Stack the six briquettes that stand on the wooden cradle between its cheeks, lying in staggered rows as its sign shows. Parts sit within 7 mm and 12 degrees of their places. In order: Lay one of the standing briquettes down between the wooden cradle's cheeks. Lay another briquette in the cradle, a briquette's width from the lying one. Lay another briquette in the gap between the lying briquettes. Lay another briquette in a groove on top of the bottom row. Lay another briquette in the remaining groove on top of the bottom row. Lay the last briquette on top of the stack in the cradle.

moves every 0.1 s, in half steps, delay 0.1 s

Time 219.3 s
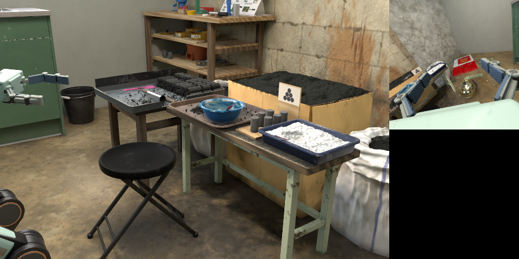C521 R403566507599507485485514402138e301482536

hold
E497509
E491528
E486547
E485551
E489536
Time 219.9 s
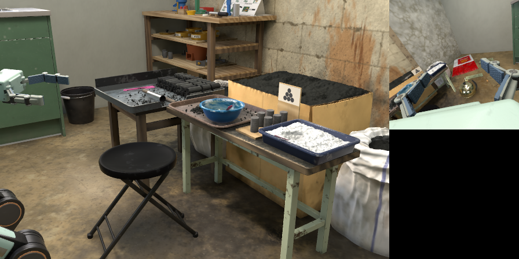C521 R403566507599507485485514402138e301482536

hold
hold
hold
hold
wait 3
B505498500
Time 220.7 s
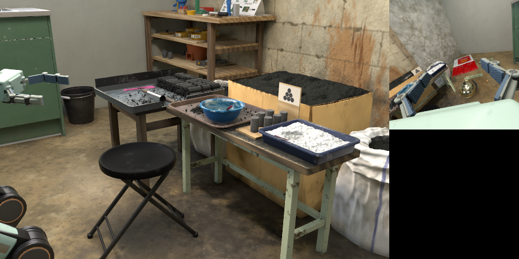C521 R403566507599507485485514402138e301482536

B513494500
B523490501
B531487501
B539484502
B545481502
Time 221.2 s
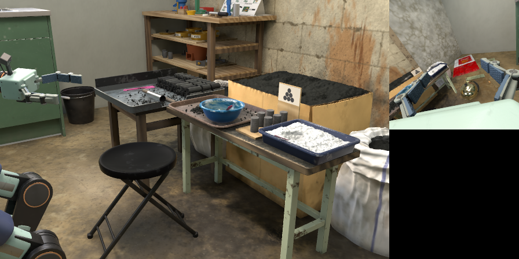C521 R415566510599507486485514402138e310482538

B551478502
B556476501
B560474502
B562474502
B563473502
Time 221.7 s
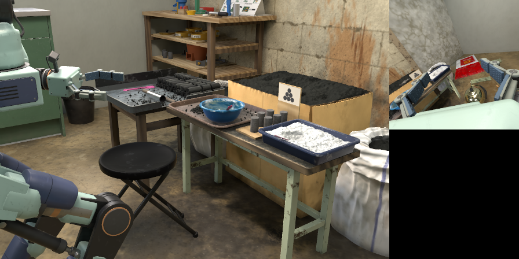C521 R446566518599507486486514402138e339482545

B563473502
B562474503
B559475502
B556476502
B551478502
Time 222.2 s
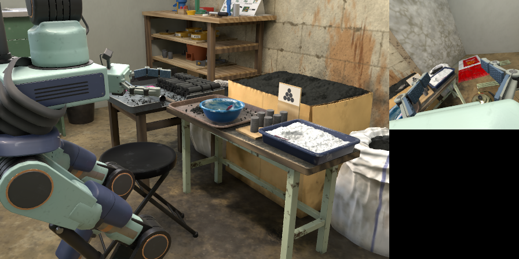C521 R481566528599507487486514402138e375482554

B545481502
B539483501
B531486501
B523490501
B514494500
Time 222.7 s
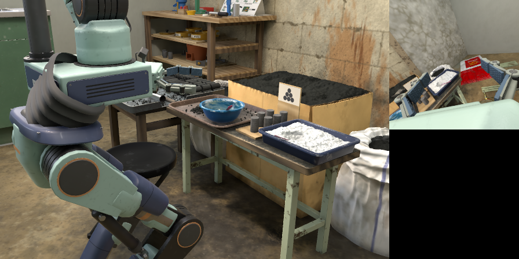C521 R503566534599507488487514402138e399482560

hold
hold
hold
hold
hold
hold
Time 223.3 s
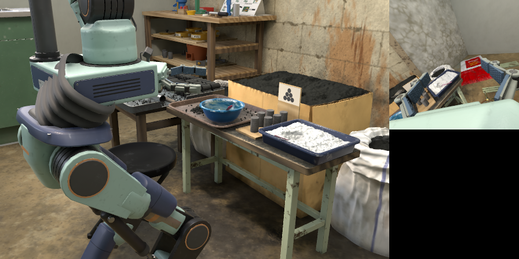C521 R505566534599507488487514402138e402482561

hold
R498502499502502501500
R495506496503504502500
R492508494504508505500e521484506
R491510493505510506500e531476509
R491512493508512509500e537474508
R486514492510514510500e539470508
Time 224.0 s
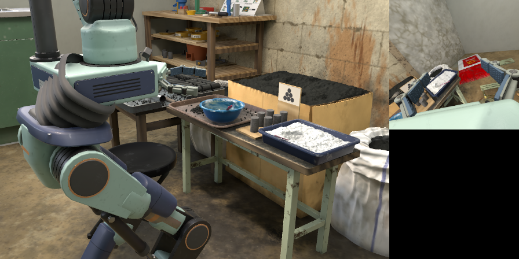C521 R504567533598511483481516403138e406479562

R485514491511516511500e545466507
R482516491513518513500e553464506
R478516493516520512500e559460505
R476516494517524514500e564460502
R476518499519526515500e570458498
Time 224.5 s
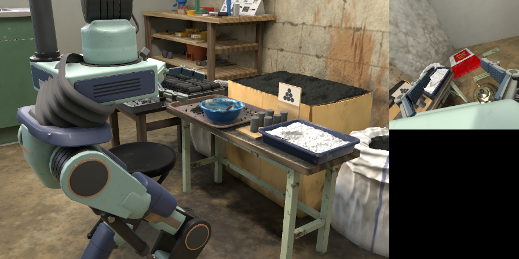C521 R499571531592524470465524410138e419469563

R474520500521528516500e575456495
R474520505522530517500e576456491
R471520511526532518500e578456485
R469520517529534518500e580456479
R472516523532536517500e582456473
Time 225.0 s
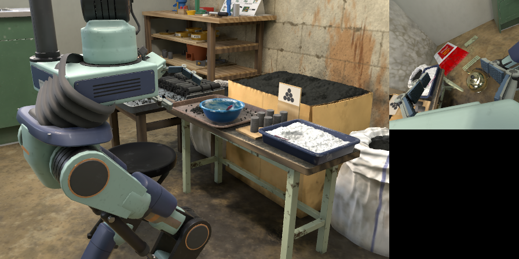C521 R492576532577545454438534429138e439458562

R475512532532538517500e581458467
R476508540535542517500e581458461
R480504548536542515500e576460455
R485502555539544515500e574462451
R491500564540548514500e571466448
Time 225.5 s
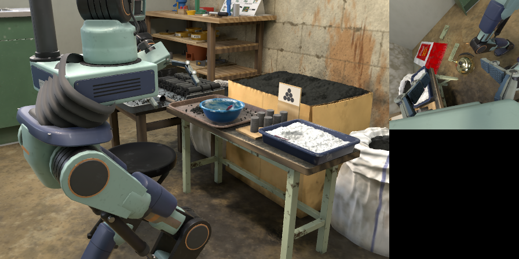C521 R485579541550570449414539468138e460446552

R498498572543550513500e567472446
R504498579546554513500e566478445
R512500588549558512500e566484448
R524502600549564512500e568494452
R535504608552568515500e568502454
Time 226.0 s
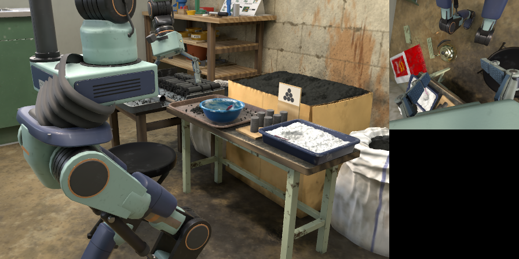C521 R486578561519592467409529529138e478440538

R552506616553576516500e574510454
R572504622556582516500e578520455
R597502623559588518500e584530451
R622494620561594522500e587538446
R648482615563600524500e589548440
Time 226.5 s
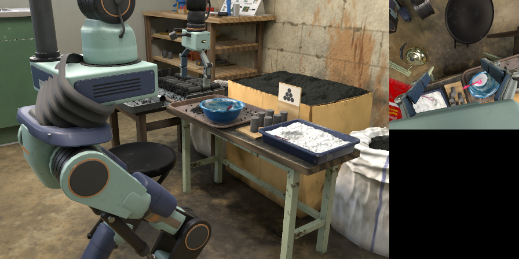C521 R503579593496599513453487587138e498444526

R668466610568606527500
R665446601572604531500
R650428591573600534500
R627414581573594536500
R601412566567584537500
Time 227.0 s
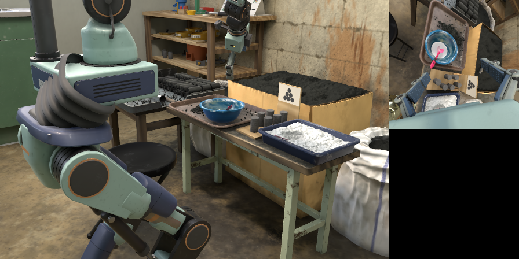C521 R544567621512573567546436561138e518457511

R580420547559576535500e531542476
R562432531550570536500e527540485
R546452513540564536500e521536489
R535468497531558535500e518532494
R527480488525552532500e515528494
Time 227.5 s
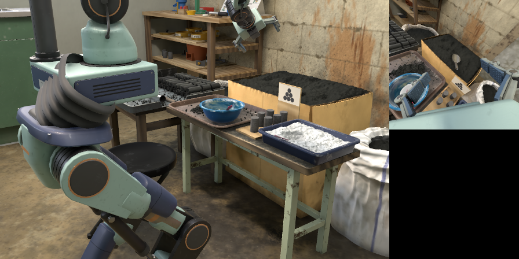C521 R566546632546544577583449480138e526466505

R522490479521548532500e512526497
R514502473517546531500e511524499
R506508469511542529500e510520497
R499512469506536528500e508518499
R495514468505532526500e507516498
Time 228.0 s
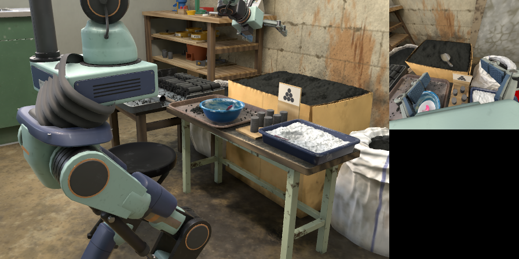C521 R571544626564548560575481436138e529473504

R493514469503528522500e504512501
R491514473501524518500e504510498
R490512477501520516500e504510498
R490510480499516514500e503508500
R492508484499512512500e501504498
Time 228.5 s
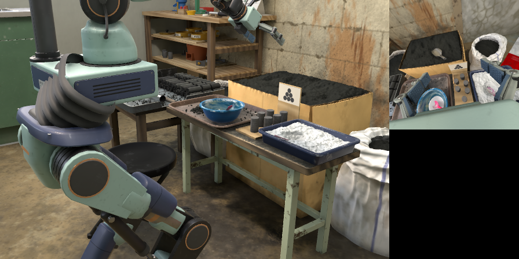C521 R569548618566560545559497419138e531476503

R494506488499508507500e501504498
R496504495
hold
hold
hold
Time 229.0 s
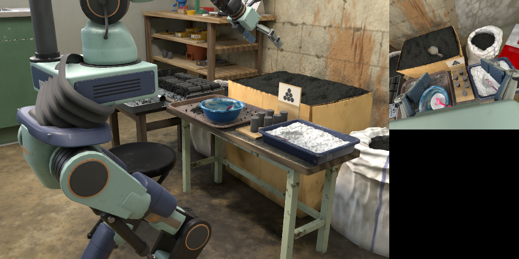C521 R568549615565564541554500416138e531477503

hold
R500506500
R500518500e500518500
R500532500e500532500
R500542500e500542500
R500548500e502544501
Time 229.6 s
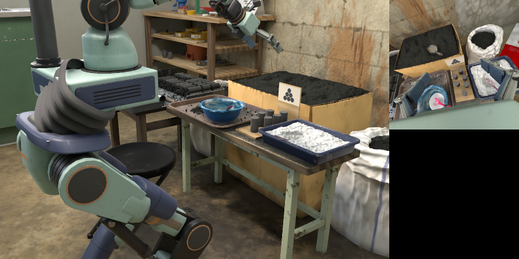C521 R568554615565564541554500416138e531481503

R500550500e502546501
R500542500e500542500
R500542500e500542500
R500538500e500540500
R500540500e500540500
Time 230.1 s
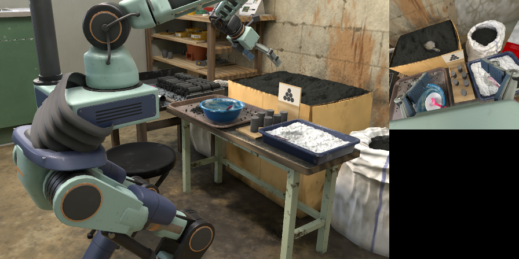C521 R568567615565564541554500416138e531493503

R500538500e500538500
R500536500e500536500
R500534500e500536500
R500538500e500538500
R500540500e500538500
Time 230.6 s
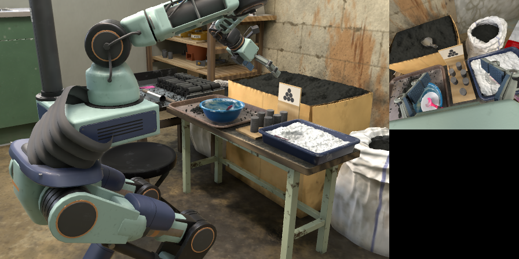C521 R568577615565564541554500416138e531503503

R500538500e500538500
R500534500e500536500
R500536500e500536500
R500536500e500536500
R500536500e500536500
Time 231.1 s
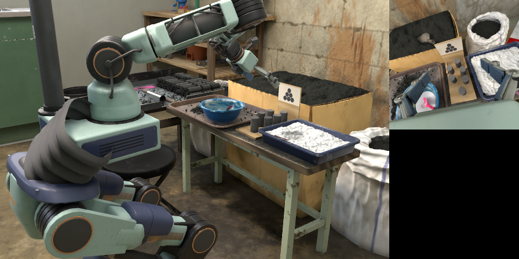C521 R568587615565564541554500416138e531514503

R500528500e498532499
R500518500e497524498
hold
hold
hold
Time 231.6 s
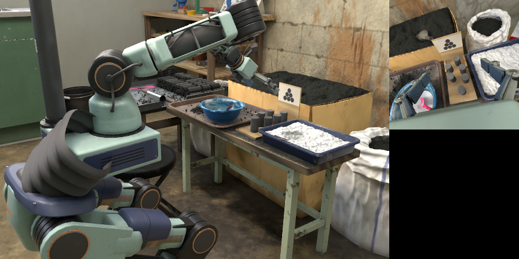C521 R568592615565564541554500416138e531521503

hold
hold
R512514501498490503460
R528526504496478505460
R545542504496470505460
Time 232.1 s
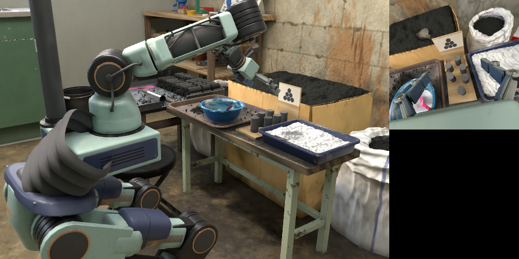C521 R569594615562565543558500418138e531521502

R549554508496466505500
R554562509496464505500
R552558508498466503500e513542487
R544548506499472502460
R531536506499480502460
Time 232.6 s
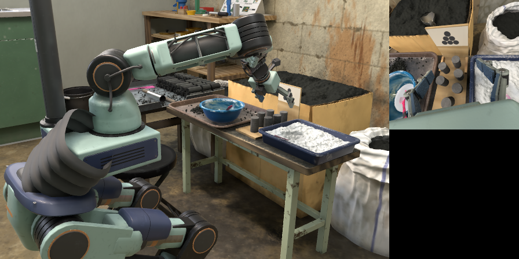C521 R583608617544569557580499439114e535529497

R515518507500490500460
R505506504500498500460
R500500500500500500467
hold
hold
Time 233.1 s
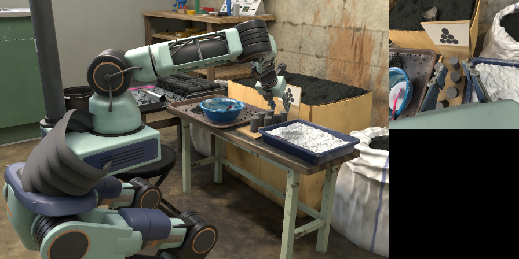C521 R586612618540570560584499445045e535533497

hold
R508514509501502498500
R514530518
R514536521501500498500
R512532520
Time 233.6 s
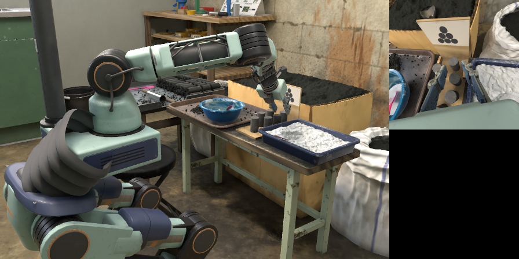C521 R588616621541569560583499444045e535535499

R512526514
R509518512
R505510506
R502506504
R500502503
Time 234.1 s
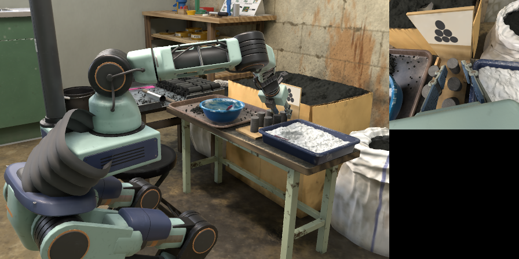C521 R590621624541569560583499445045e535541504

hold
hold
R500500500500500500481
hold
R500502500
hold
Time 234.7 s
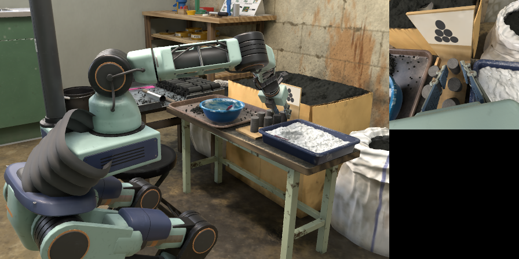C521 R590621624541569560583499445034e535541505

hold
hold
R500488500
R500474500
R501460498
R500456497e498476486
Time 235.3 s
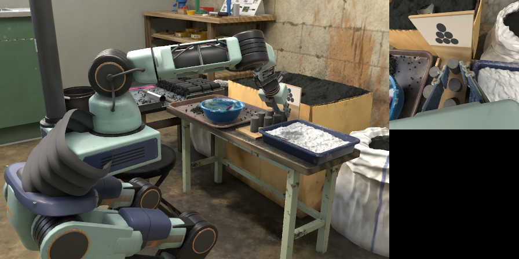C521 R590619624541569560583499445032e535539504

R501464493495492494500e500482490
R500480490487482485500
R499488492475464470500
R499492494462450458500
R501494496451440452500
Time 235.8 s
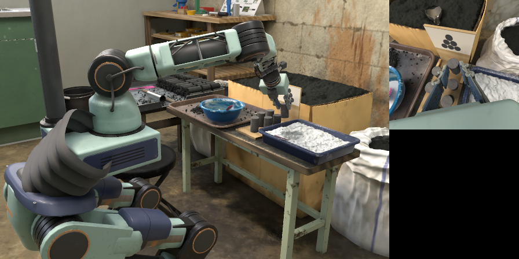C521 R590611622541570559589483458032e534533503

R501494496445434450500e489482527
R501494496446430453500
R500496497446428453500
R500496497444426454500
R500498497445424457500
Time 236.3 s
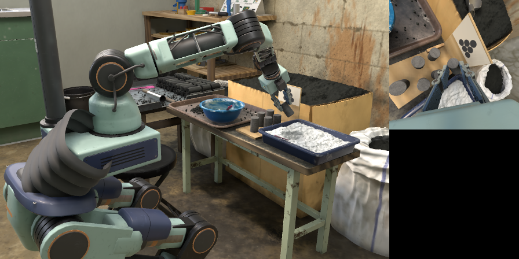C521 R590609621541577548575441531032e532528510

R500500497444424461500
R500502500444422464500
R500502503444420464500
R500502503445420467500
R499500502449422471500
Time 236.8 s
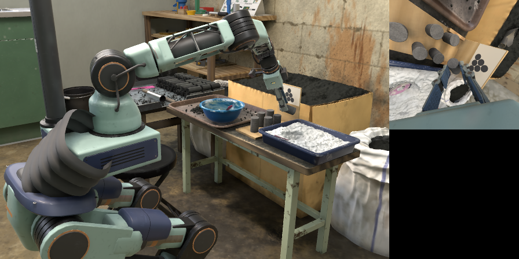C521 R590609621541584535507459591032e529529518

R500500500454426474500
R503500500464442482500
R500500503476462489500
R499500502489480494500
R500500500497492498500
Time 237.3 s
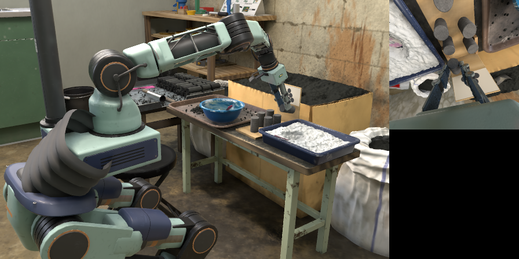C521 R590609621541588525449499586032e527531525

hold
hold
R499510502
R500522503500498500500
R502532501
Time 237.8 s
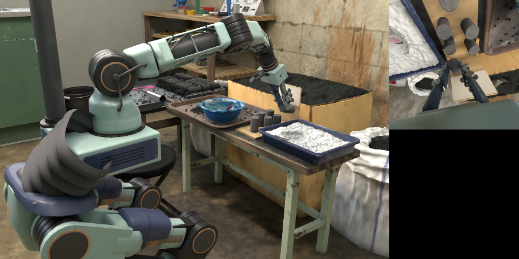C521 R590610621541588526446501584032e527531525

R500536500
R500538500
R500534500
R500526500
R500522500
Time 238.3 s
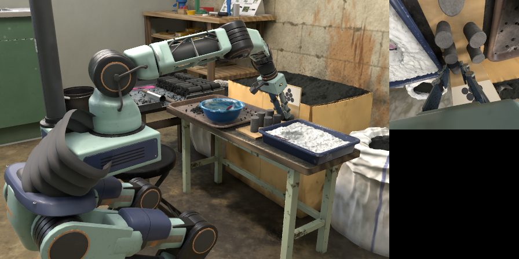C521 R590620622541588526446501584032e527536526

R500514500
R500506500
hold
hold
R501500498500500500510
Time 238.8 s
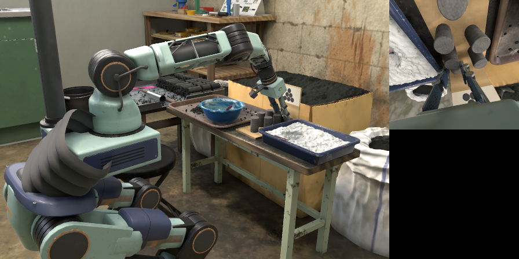C521 R590623622541588526446501584032e527538526

R501500498500500500506
hold
hold
R500496500
R500490500
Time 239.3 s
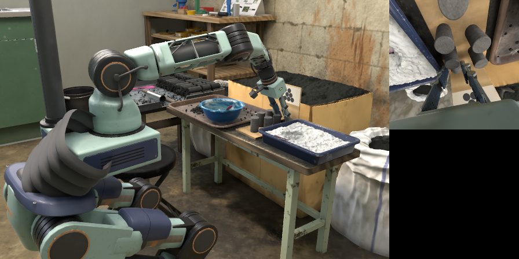C521 R590623621541588526446501584038e527538526

R500480500
R500470500501498498500
R489460504506496492500
R468450508512494484500e505444461
R446454511516492479506e500434457
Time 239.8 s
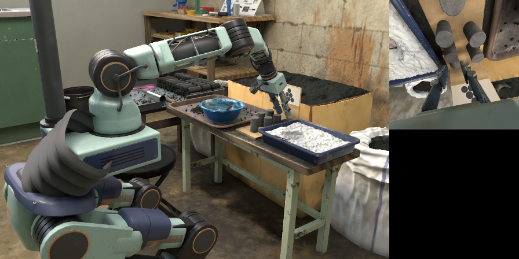C521 R589617622543586528444500583038e527533524

R425472515518490476500e492436471
R422494518517490478500e490458490
R438506518514492483500
R466508511509494489500
R486504505
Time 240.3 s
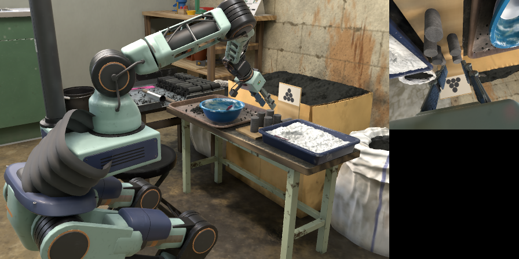C521 R572611626556571544438500578044e526520518

R499500502
hold
hold
R508516509
R515530517500502500500
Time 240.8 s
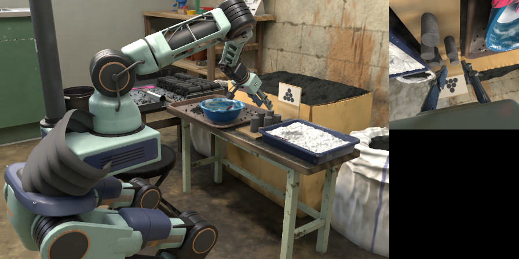C521 R571611627556569546437500577044e526520518

R518538519
R518532516
R516526512
R510518510
R506510505
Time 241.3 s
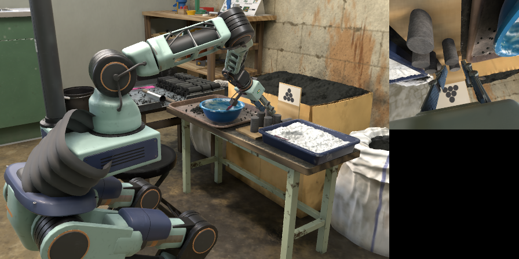C521 R575619631557569545437500578044e526528523

R503506502
hold
hold
R500500500500500500482
hold
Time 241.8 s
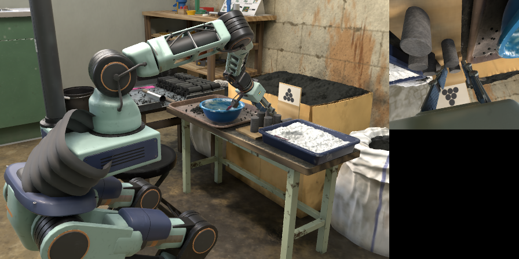C521 R576621632557569545437500578044e526529524

R502502501
hold
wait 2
R500502500500500500493
R500502500500500500504
hold
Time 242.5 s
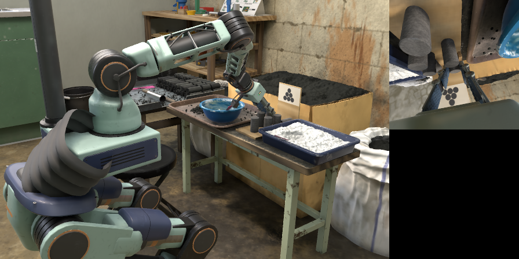C521 R576621632557569546437500578032e526530524

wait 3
R500494500
R500486500e501494496
R500470500502502501500e501486493
R500462500502504504500e499480492
R502454501513518513500
R504454501526534522500
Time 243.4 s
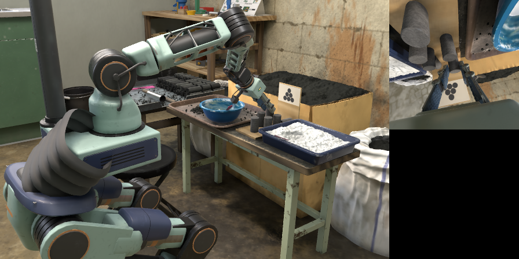C521 R576616632556569545438499579032e526527523

R503454502540550534500
R505460504548562542500e511510483
R508472506550568546500e511522489
R509486507552570548500e511528493
R507506508550570546500e510538500
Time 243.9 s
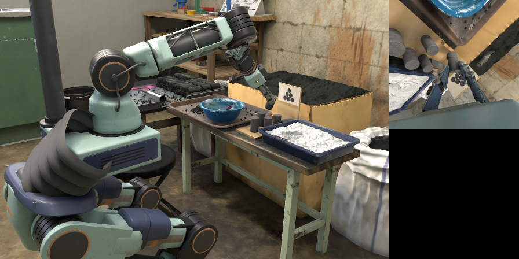C521 R577605633554571544489454588032e528527519

R506522505550572546500
R503530502550572546500
R503526500548574545500
R500524500548574545500e507544501
R500522503548574545500e507548498
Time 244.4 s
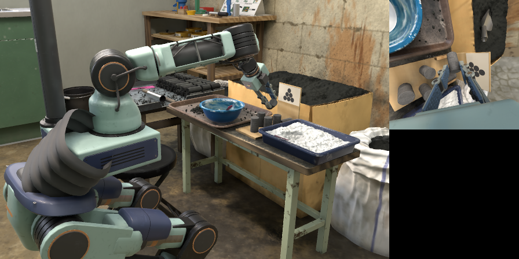C521 R578610633551575543562434542032e530537519

R502520501547576544500
R500518500546576546500
R499516502546576546500
R502512501545576543500
R499508502544574542500e500534500
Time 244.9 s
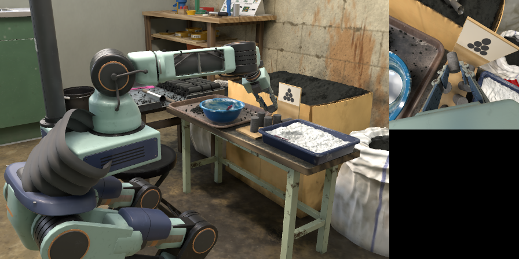C521 R579615634548578541586467462032e531548519

R500506500539568538500e500534497
R500506500531554529500
R500502500521536519500
R500500500511518509500
R500500500502506504500
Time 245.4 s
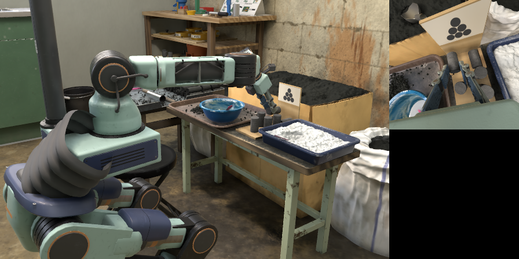C521 R579617634546579540555510417032e531555519

hold
R500500500500500500500
hold
hold
R503514502
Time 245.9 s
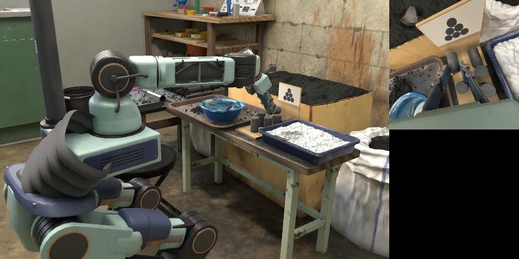C521 R579617634546579540552512416032e531555519

R509526505
R508532503
R504526501498502499500
R503522500
R500516500500500500500
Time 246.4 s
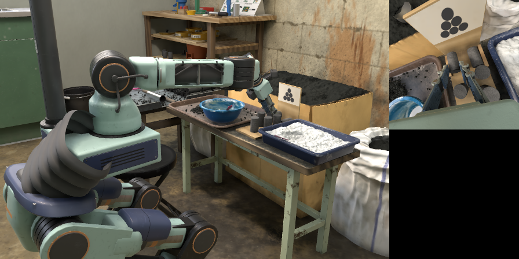C521 R580623634546579539552512415032e530558521

R500510500
R500506500
hold
hold
R500502500500500500510
R500502500500500500506
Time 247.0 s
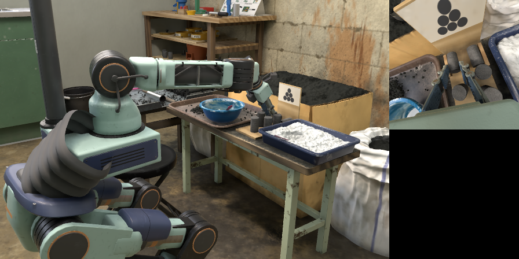C521 R580625634546579540552512415032e530559521

hold
hold
R499498502
R500492500
R501480498
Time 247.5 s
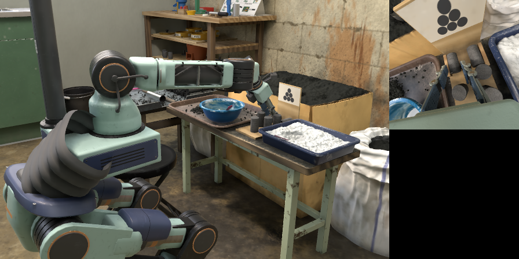C521 R580625634546579540552512415038e530559521

R500468500498500499500
R496456489497500498500
R490444467494498495500e513472470
R486444436492498494506
R478458414492498491500
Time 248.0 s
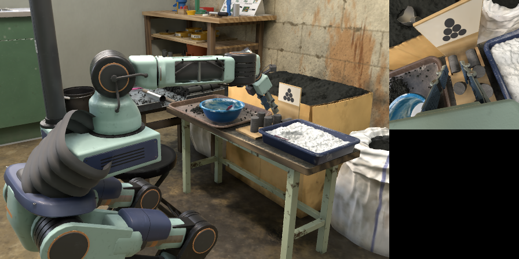C521 R579616631548579538553509415038e532554518

R478478412491500493500
R484494429491500495500
R493502457494500498500
R498504480
hold
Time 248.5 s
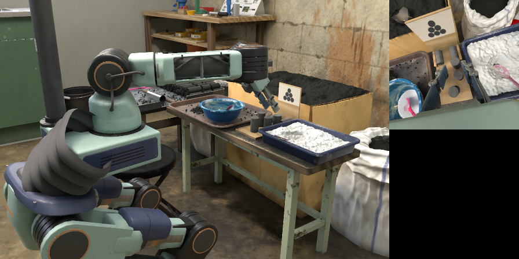C521 R575610612553578533554500416044e536547501

hold
hold
R508516506
R517532511
R519540512
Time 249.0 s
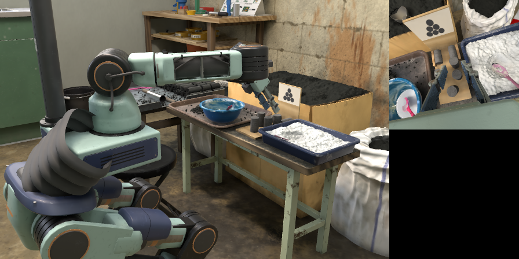C521 R575611612552579533554500416044e536548502

R517536511e497526513
R513530510e497524513
R511520506
R505510504
R502508501
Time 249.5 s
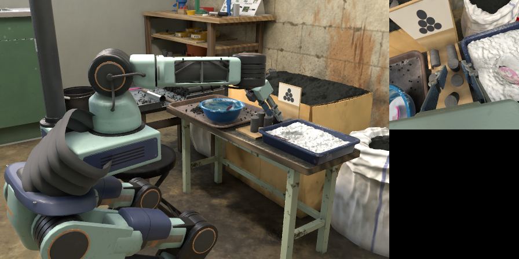C521 R579620615552579533554500416044e535553505

hold
hold
R500500500500500500482
R502500501
hold
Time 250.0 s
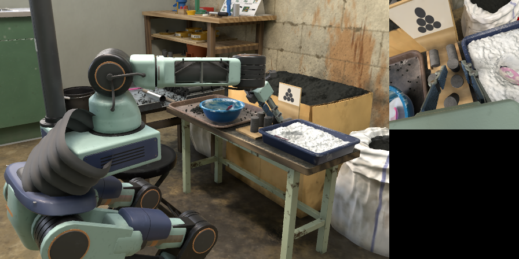C521 R580621615552579533554500416044e535554505

hold
hold
hold
R500500500500500500493
R500500500500500500504
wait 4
R500494500
R500484500
R500470500498498499500
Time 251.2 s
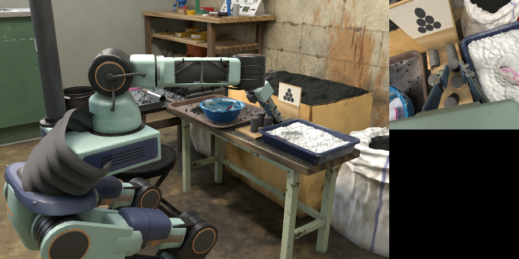C521 R580620615552579533554500416032e535553505

R497462500494494498500
R490462503485478493500
R484466508473458486500e497464510
R488474519459438478500e492462519
R498482526450424474500e489464534
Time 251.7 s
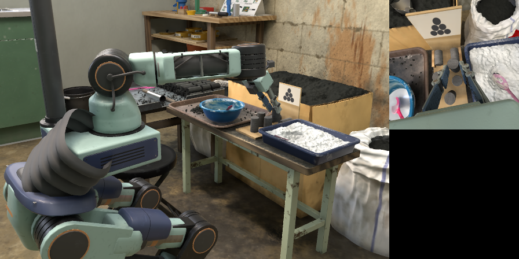C521 R578611616551579532567487427032e535546506

R509488530445418473500e485470542
R515496529445414473500e485482542
R518502526447410474500
R518504522447410474500
R515506519448410475500
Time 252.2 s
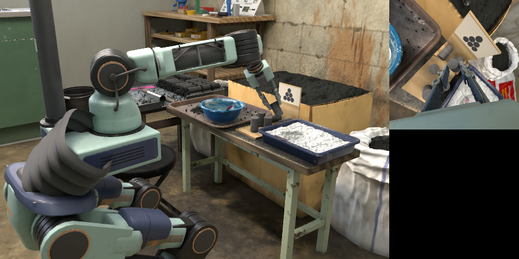C521 R580609623547583530586449507032e531539517

R513510515448408475500
R511512511448406475500e489512527
R508512509450408476500
R505512506452408478500
R505512504454406477500
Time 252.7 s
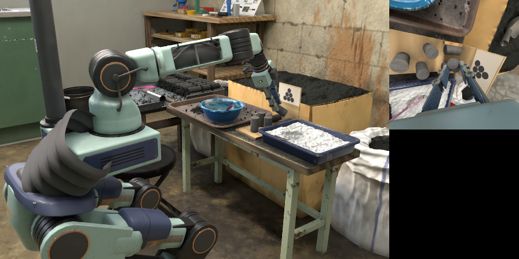C521 R583612627542587527532458585032e528540525

R503510502458410480500
R503506500460416479500
R500504500469434484500
R500502500479454488500
R499502502488476496500
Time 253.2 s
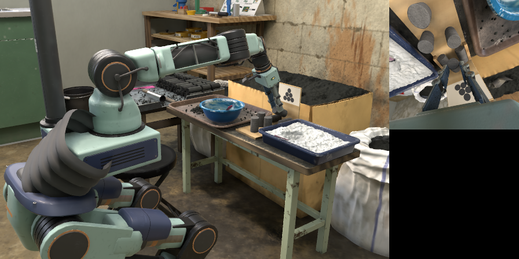C521 R584614628539589525455495589032e526541529

R500500500
hold
hold
hold
R506510502501500498500
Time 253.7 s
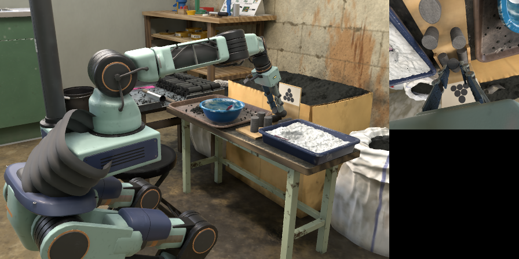C521 R584614628538589524446500584032e526541530

R511522506
R508528506501500498500
R505524504
R502518501501500498500
R500512500
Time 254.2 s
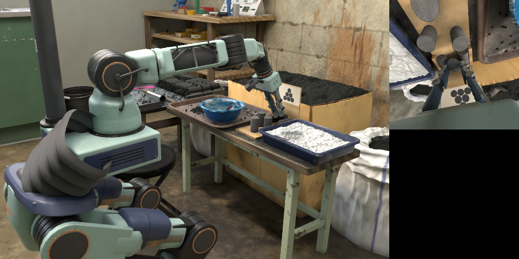C521 R586620629539589525446500584032e525544531

R500508500
R500506500
hold
hold
hold
R500500500500500500510
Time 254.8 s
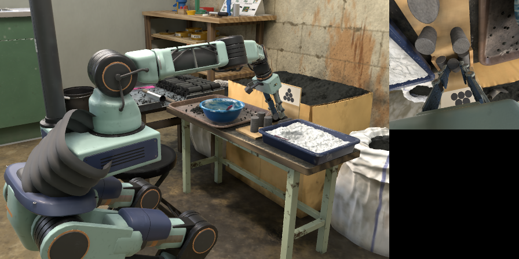C521 R586621629539589525446500584032e525545531

R500500500500500500506
hold
hold
R500496500
R500490500
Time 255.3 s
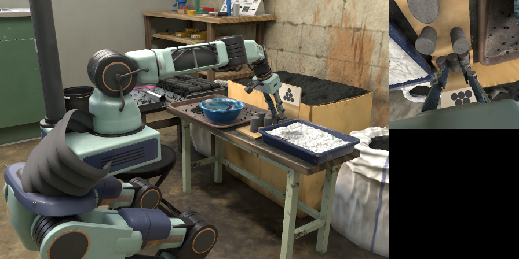C521 R586621629539589525446500584038e525545531

R500480500
R498470499501500498500
R487462490504498495500e517476465
R470458477507496491500
R448466462511496486518
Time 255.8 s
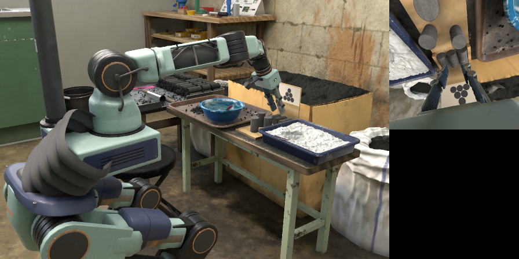C521 R585615628541588526445500584038e527542528

R429478448514494483500
R417492441514494483500e518450408
R411498436514494483500e514466417
R411502436514494483500e510478429
R420506440514494483500e507492445
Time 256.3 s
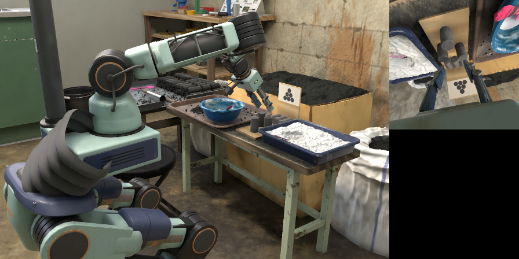C521 R566610614553576539441500581056e533528504

R432510450512494484500e508506458
R455510467510496487500e507514475
R476510482506498492500e505514486
R491508493
R497504498
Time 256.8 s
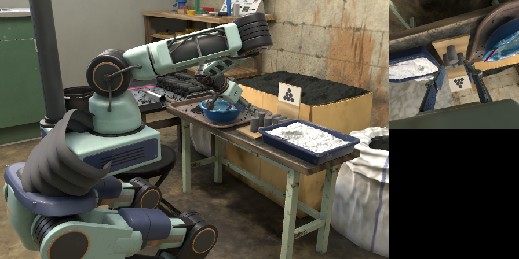C521 R551612603560563549437499578056e535529494

hold
hold
R511516509498500499500
R519530518497500498500
R521536519
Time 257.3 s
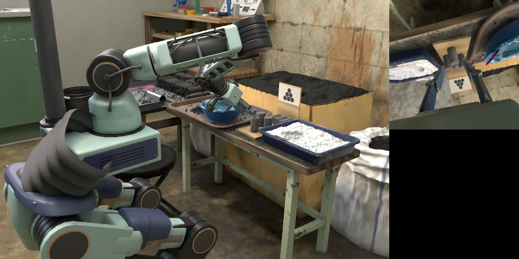C521 R552615604560563548437500578056e535530495

R519532518e503528515
R517526514e504528508
R513520510499500502490
R506512505
R503506502500500500500
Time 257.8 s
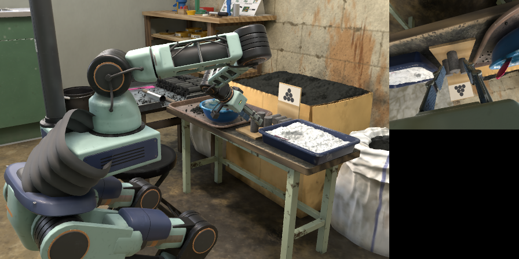C521 R556622607560564547438501578052e535536499

hold
hold
R500500500500500500480
hold
R502500501
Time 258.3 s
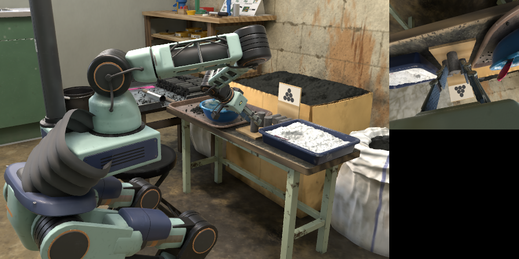C521 R556622608561564547438501578035e535537500

hold
hold
R500500500500500500493
R500500500500500500504
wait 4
R500494500
R500484500
R500470500
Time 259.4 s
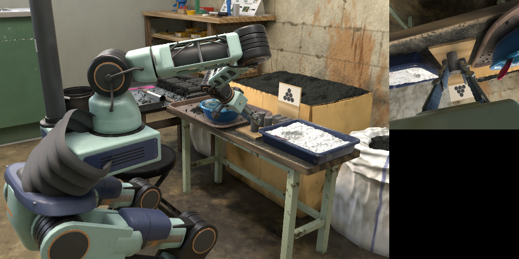C521 R557621608561564547438501578032e535536500

R500462500503504502500e499482489
R503456502516516512500
R508454509527532524500
R516456518539548535500e506524489
R523460523548558542500e508544493
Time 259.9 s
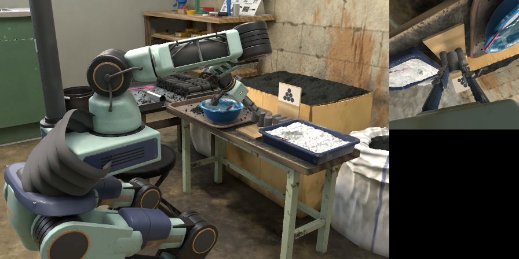C521 R558610609560565546453482586032e535533497

R529466528553564546500e507554501
R532474530551564545500e504558511
R534484534551566545500e501562521
R537492537552568543500
R536500535551568542500
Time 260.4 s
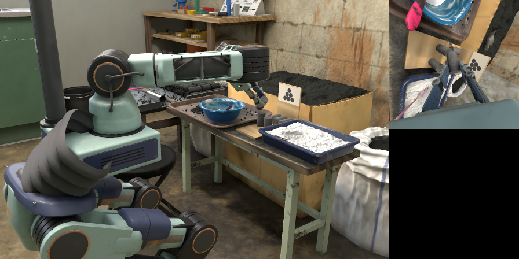C521 R566603617558570543524436573032e537547499

R534508534551570542500e489562540
R532512530549572541500e486558540
R531516529549572541500e484554541
R526518525549572541500e482548539
R523520523548574540500e479544540
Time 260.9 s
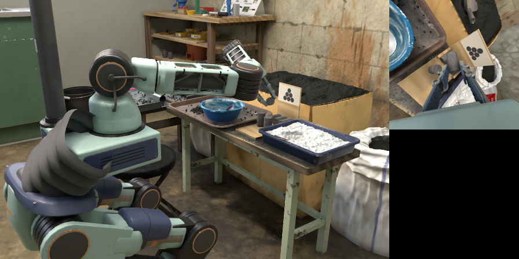C521 R575606626555574538579439505032e533562510

R518520519549574538500e483534532
R515520517549574535500e486518527
R513516513547572534500e491504521
R508514509543568533500e494498518
R505510504533552526500
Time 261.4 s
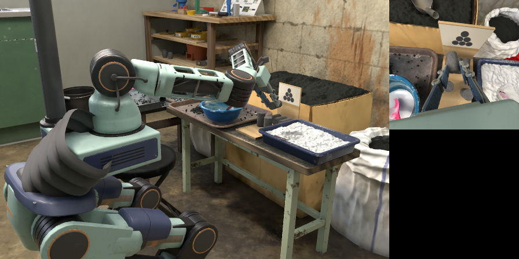C521 R580611630554577534570482431032e529569519

R503506502523536516500
R502504501512518507500
hold
hold
hold
R505512504
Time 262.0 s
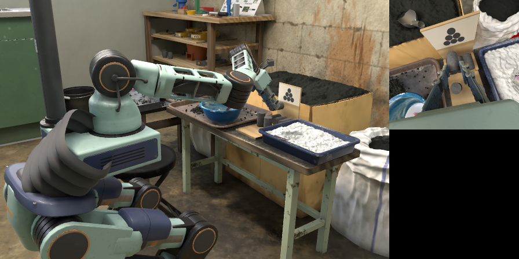C521 R580613630553578534554500416032e528570521

R511524506
R509530505499500502500
R503524502e499498504
R500520500e503492500
R501514498e502494497
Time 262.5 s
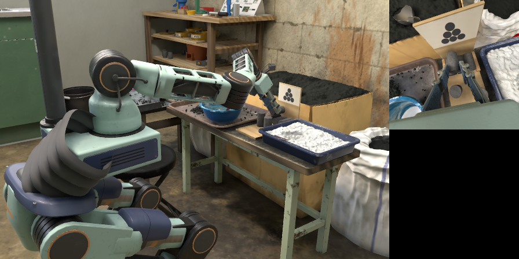C521 R582618632553578534554500416032e527571522

R501508498500500500500e501496498
R500506500
hold
hold
hold
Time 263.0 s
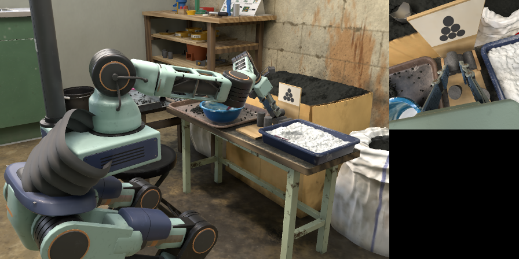C521 R582621631553578533554499416032e528570522

R500500500500500500510
R500500500500500500506
hold
hold
hold
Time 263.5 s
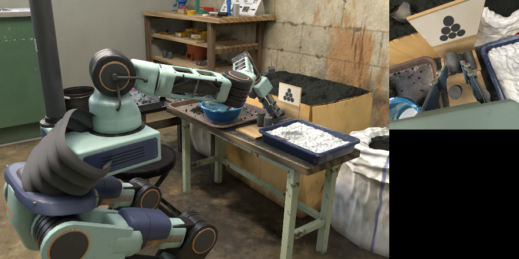C521 R582621631553578533554499416039e528570522

R500494500
R500484500
R500474497
R495468494500502497500
R478472476502506494500
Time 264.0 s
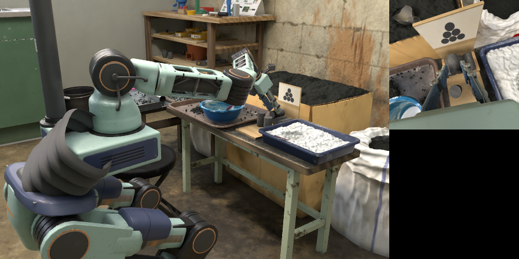C521 R582617631553578533554499416039e528569522

R462480455505512491506
R448488437507516488500e522498439
R440492428505516486500
R439496425505518486500
R445498434507518488500e508502463
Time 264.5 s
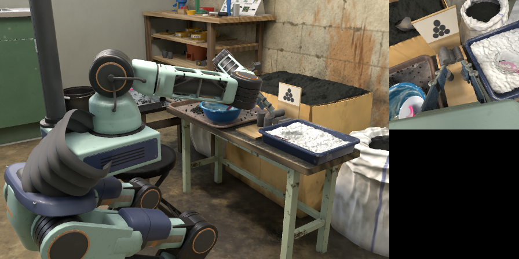C521 R569612616565570530544498410045e533568509

R458500450505514491500e508484476
R476502466502510494500e506484489
R491506483e502492497
R496502495e500498500
R498500499500500500500
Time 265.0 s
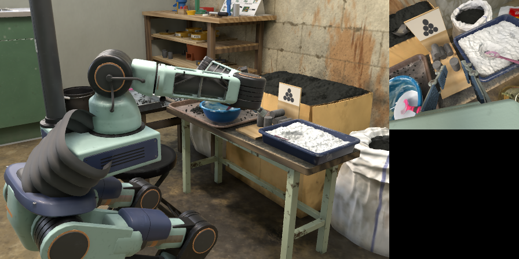C521 R561612606572564527535500406045e534567503

hold
hold
R511516506
R523532510
R525538510
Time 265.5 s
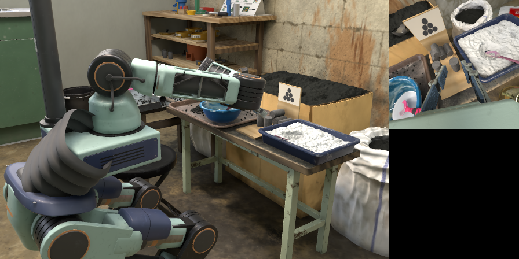C521 R563615607572564527535499406045e534567503

R524532508
R519526508
R514520505500500500500
R508510503
R503506502
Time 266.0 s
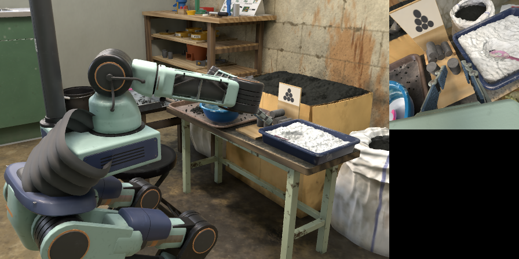C521 R568622609572564527535499406045e533570504

hold
hold
R501500498500500500481
hold
hold
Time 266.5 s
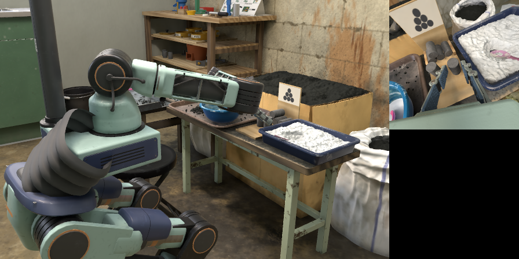C521 R568622609572564527535499406037e533570504

hold
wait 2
R500492500
R500484500
R500472500498500499500
R502462501496496499500
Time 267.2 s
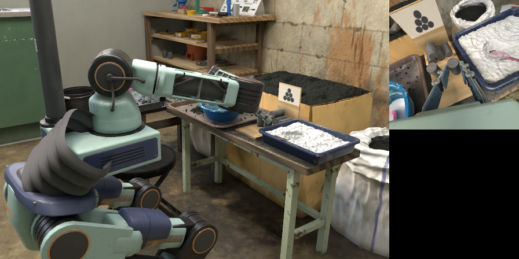C521 R568621609572564527535499406032e533570504

R505458504484480495500
R512460507469462491500e510450490
R523470510454444487500e510442487
R530480513445430483500
R535490514443420479500
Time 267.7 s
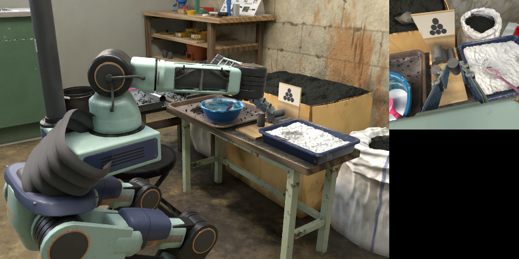C521 R571611611569566530557477421032e536558503

R535498514446418478500e503436480
R536502513448416475500e502450478
R531502512450412474500e499454484
R530504511454412472500e497454488
R525504510459412468500e496460492
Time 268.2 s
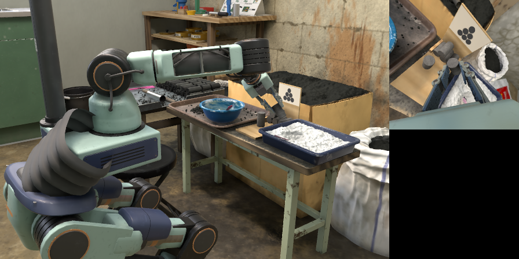C521 R580610614555571544578438501032e536542498

R524504508463414466500e496470495
R519506508466418466500e491456508
R515506507471422465500e492460514
R514500505474428465500e497490500
R512504504477430464500
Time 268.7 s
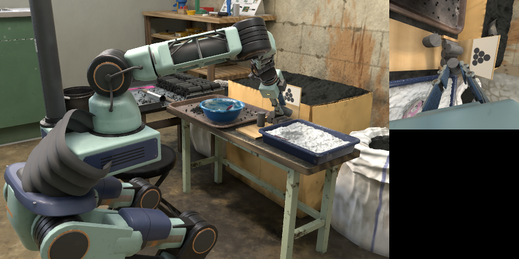C521 R587611617539573556528433569032e535531499

R508506506479428461500
R506506505481432460500
R503504502486444466500
R502502501490462477500
R502502501495482486500
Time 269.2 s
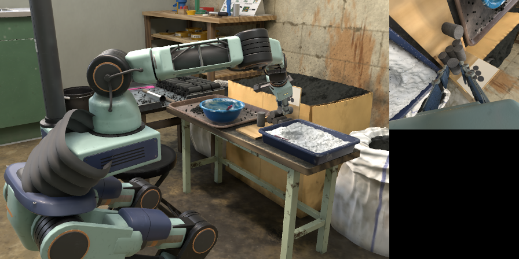C521 R589612618528573562461449577032e536539496

hold
hold
hold
R502510507500498500500
R505520514
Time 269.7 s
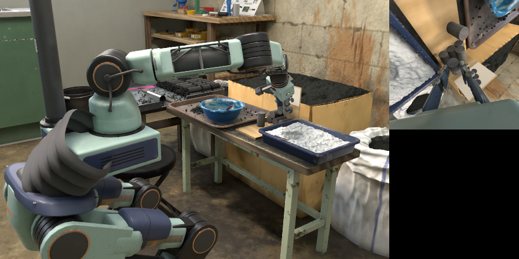C521 R589613618527573563452454575032e536540496

R501524516
R499520512
R497518508
R497514508
hold
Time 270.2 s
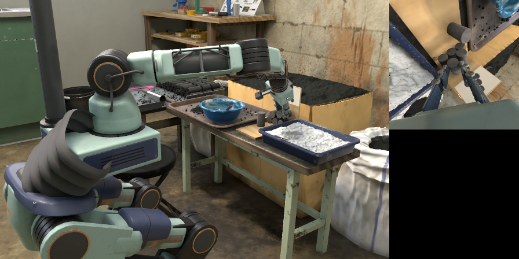C521 R589618621526573563451454574032e536544500

R499504502
hold
hold
hold
hold
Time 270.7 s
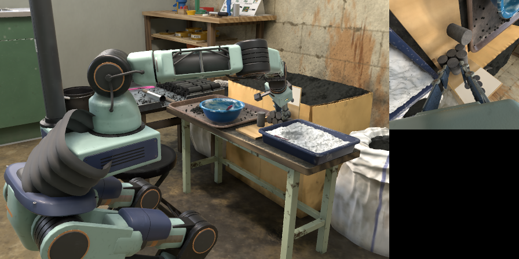C521 R589619622527573563451454574032e536544500

hold
hold
R498502499
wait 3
R500500500499500502510
R500500500500500500506
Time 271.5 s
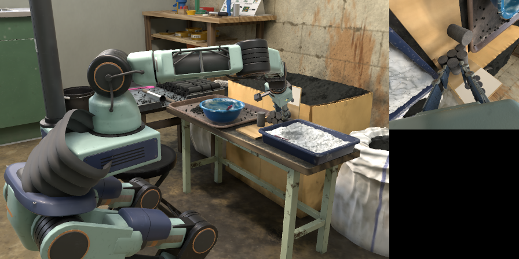C521 R589619622527573563451454574032e536544500

R500500500500500500500
hold
R503496500
R502492497
R503482492
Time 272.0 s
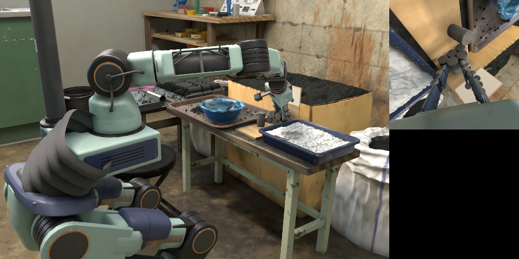C521 R589619622526573563451454574038e536544500

R504472488498498496500
R486472489495496484500
R449480488491494470500e488416496
R420488489487490462518e481408505
R408494492483488456500e483436512
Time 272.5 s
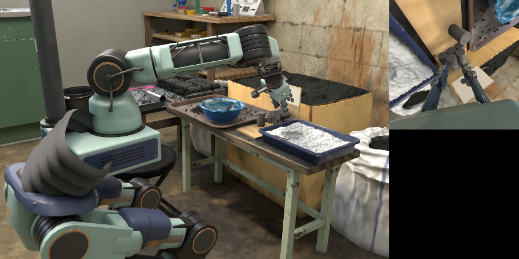C521 R585613619534572561444463574038e535533498

R405496495483488456500e491472515
R420496499484490462500e493490525
R439498501485492471500
R465502503489496481500
hold
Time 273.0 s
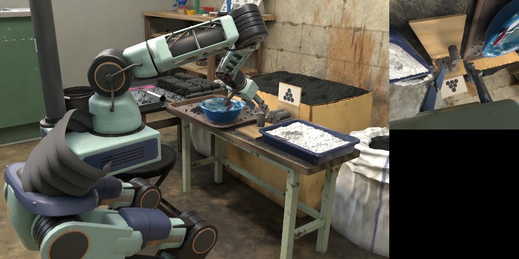C521 R562612617553565555430497571056e532524503

R500500500
hold
R500500500
hold
R502506504
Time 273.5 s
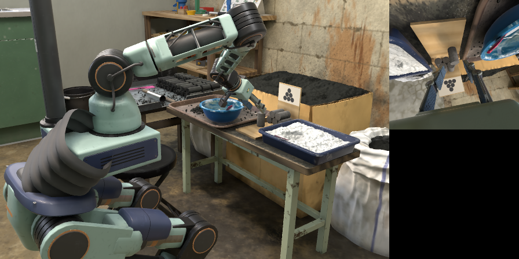C521 R561612618554564554429500571056e532523504

R510520513501500498500
R517530521
R518534522
R515528519e504534518
R513524513
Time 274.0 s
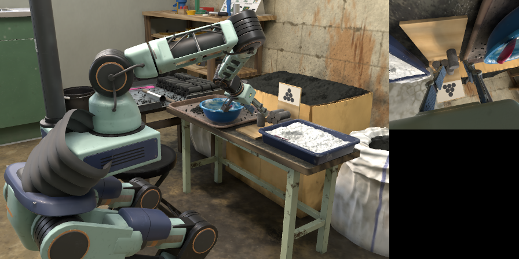C521 R564619622555564554429501571056e532528508

R509516507500500500490
R506508505
R502504504
hold
hold
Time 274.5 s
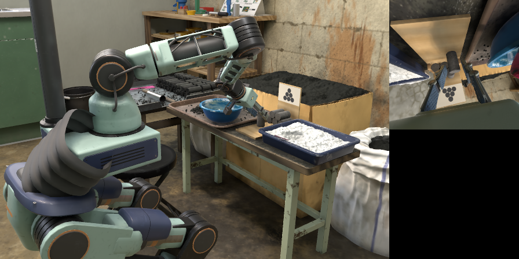C521 R566622624555564554429501571046e532533510

R500500500502500501480
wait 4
R500500500500500500493
R500500500500500500504
hold
hold
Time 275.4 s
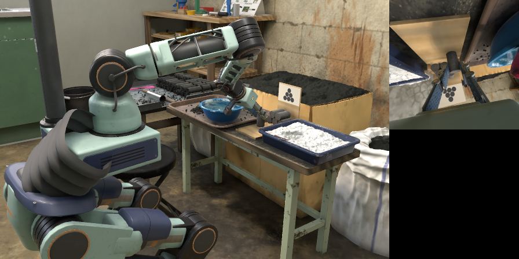C521 R566622624554564555429500571032e533533510

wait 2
R500494500
R500484500
R500472500500502500500
R500462500503506502500
R504458501513518513500e501488486
R509458502525532527500e506504479
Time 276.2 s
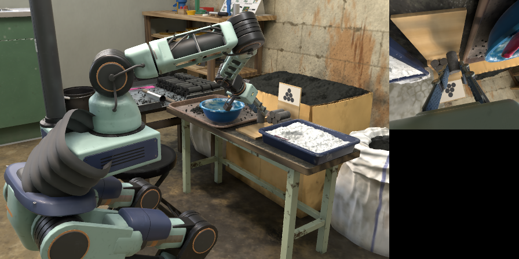C521 R566616624555563554431499572032e532529510

R518464504535546540500e510522480
R525470504543558546500e512534481
R528478504546566551500e511544489
R529484505548570552500e509550495
R528488506548570550500e507550498
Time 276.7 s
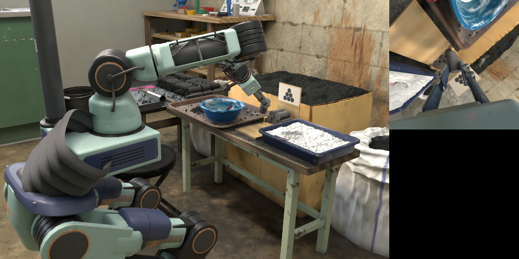C521 R571607625555567551478453586032e534535505

R526492505547572547500e504546505
R524494506547572547500e501546511
R522496504547572547500e500546510
R520496503546574546500e498540516
R518496504545574543500
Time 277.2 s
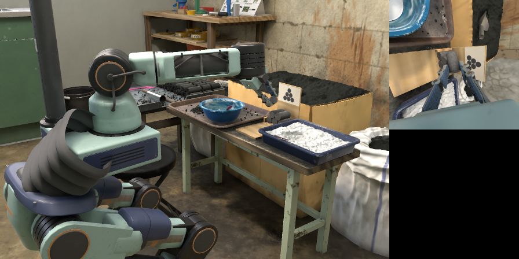C521 R578605626554571544555430545032e535548507

R515498504546576541500
R514498501546578541500e492536519
R512500501546578541500e491540518
R508502503546578538500e490534520
R506502502544574534500e490532520
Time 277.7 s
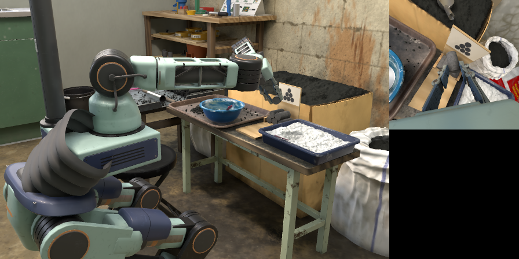C521 R582605626554576538584458465032e533557513

R503502502542570530500
R503502500534556524500
R500502500523538516500
R500500500511518509500
hold
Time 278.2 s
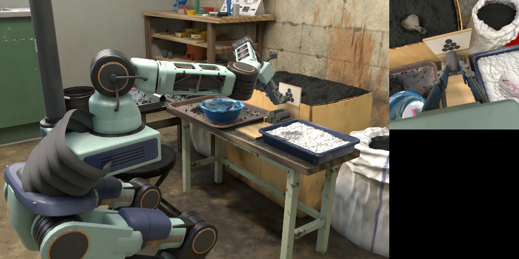C521 R583605627554577534556497417032e531563517

R500500500500500500500
hold
R502500501
R506512502
R509524505499500502500
R506530505
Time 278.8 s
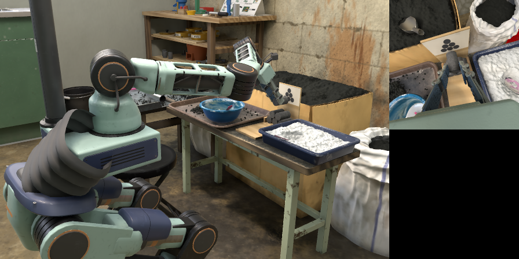C521 R583607627553578533554499416032e531564518

R503528502
R502522501
R500516500
R500510500
R500506500
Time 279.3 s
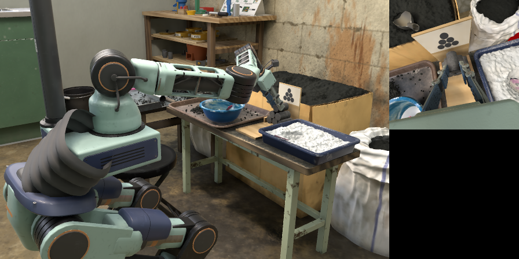C521 R584613628553578533554499416032e530566519

hold
hold
hold
R500500500500500500510
R500500500500500500506
hold
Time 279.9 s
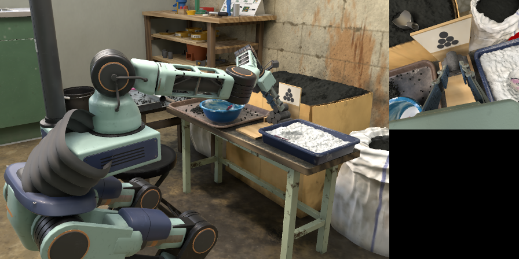C521 R584614628553578533554499416036e530567518

hold
R500496500
R500488500
R498474499
R494460495e504486498
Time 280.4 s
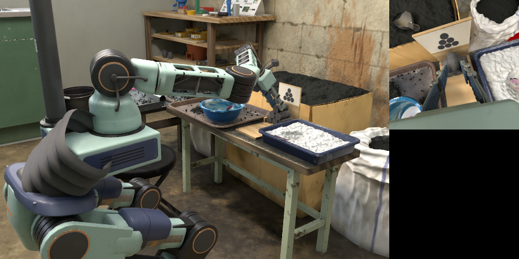C521 R584612628553578533554499416038e530566519

R478450486e507490488
R454444472
R435446457500500500532
R421450449
R419460447
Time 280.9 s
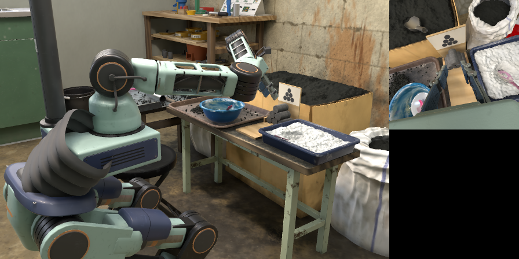C521 R573598620553578534554499416044e533563512

R426468452e509496466
R444480464e504502482
R474494482
hold
hold
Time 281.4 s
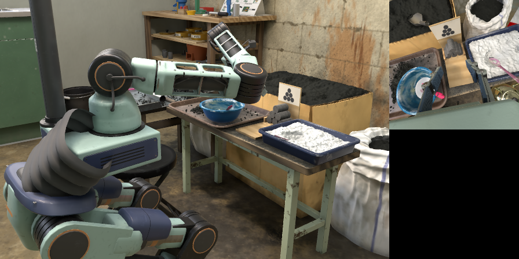C521 R559592612553578533554499416070e535562504

hold
hold
hold
hold
hold
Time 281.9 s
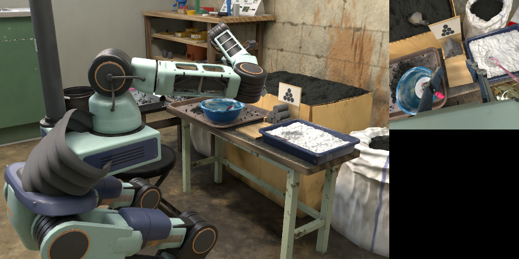C521 R559593612553578533554499416070e535561505

hold
hold
hold
hold
hold
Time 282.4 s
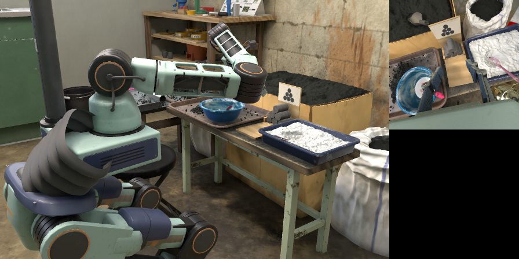C521 R559593612553578533554499416070e535561505

done
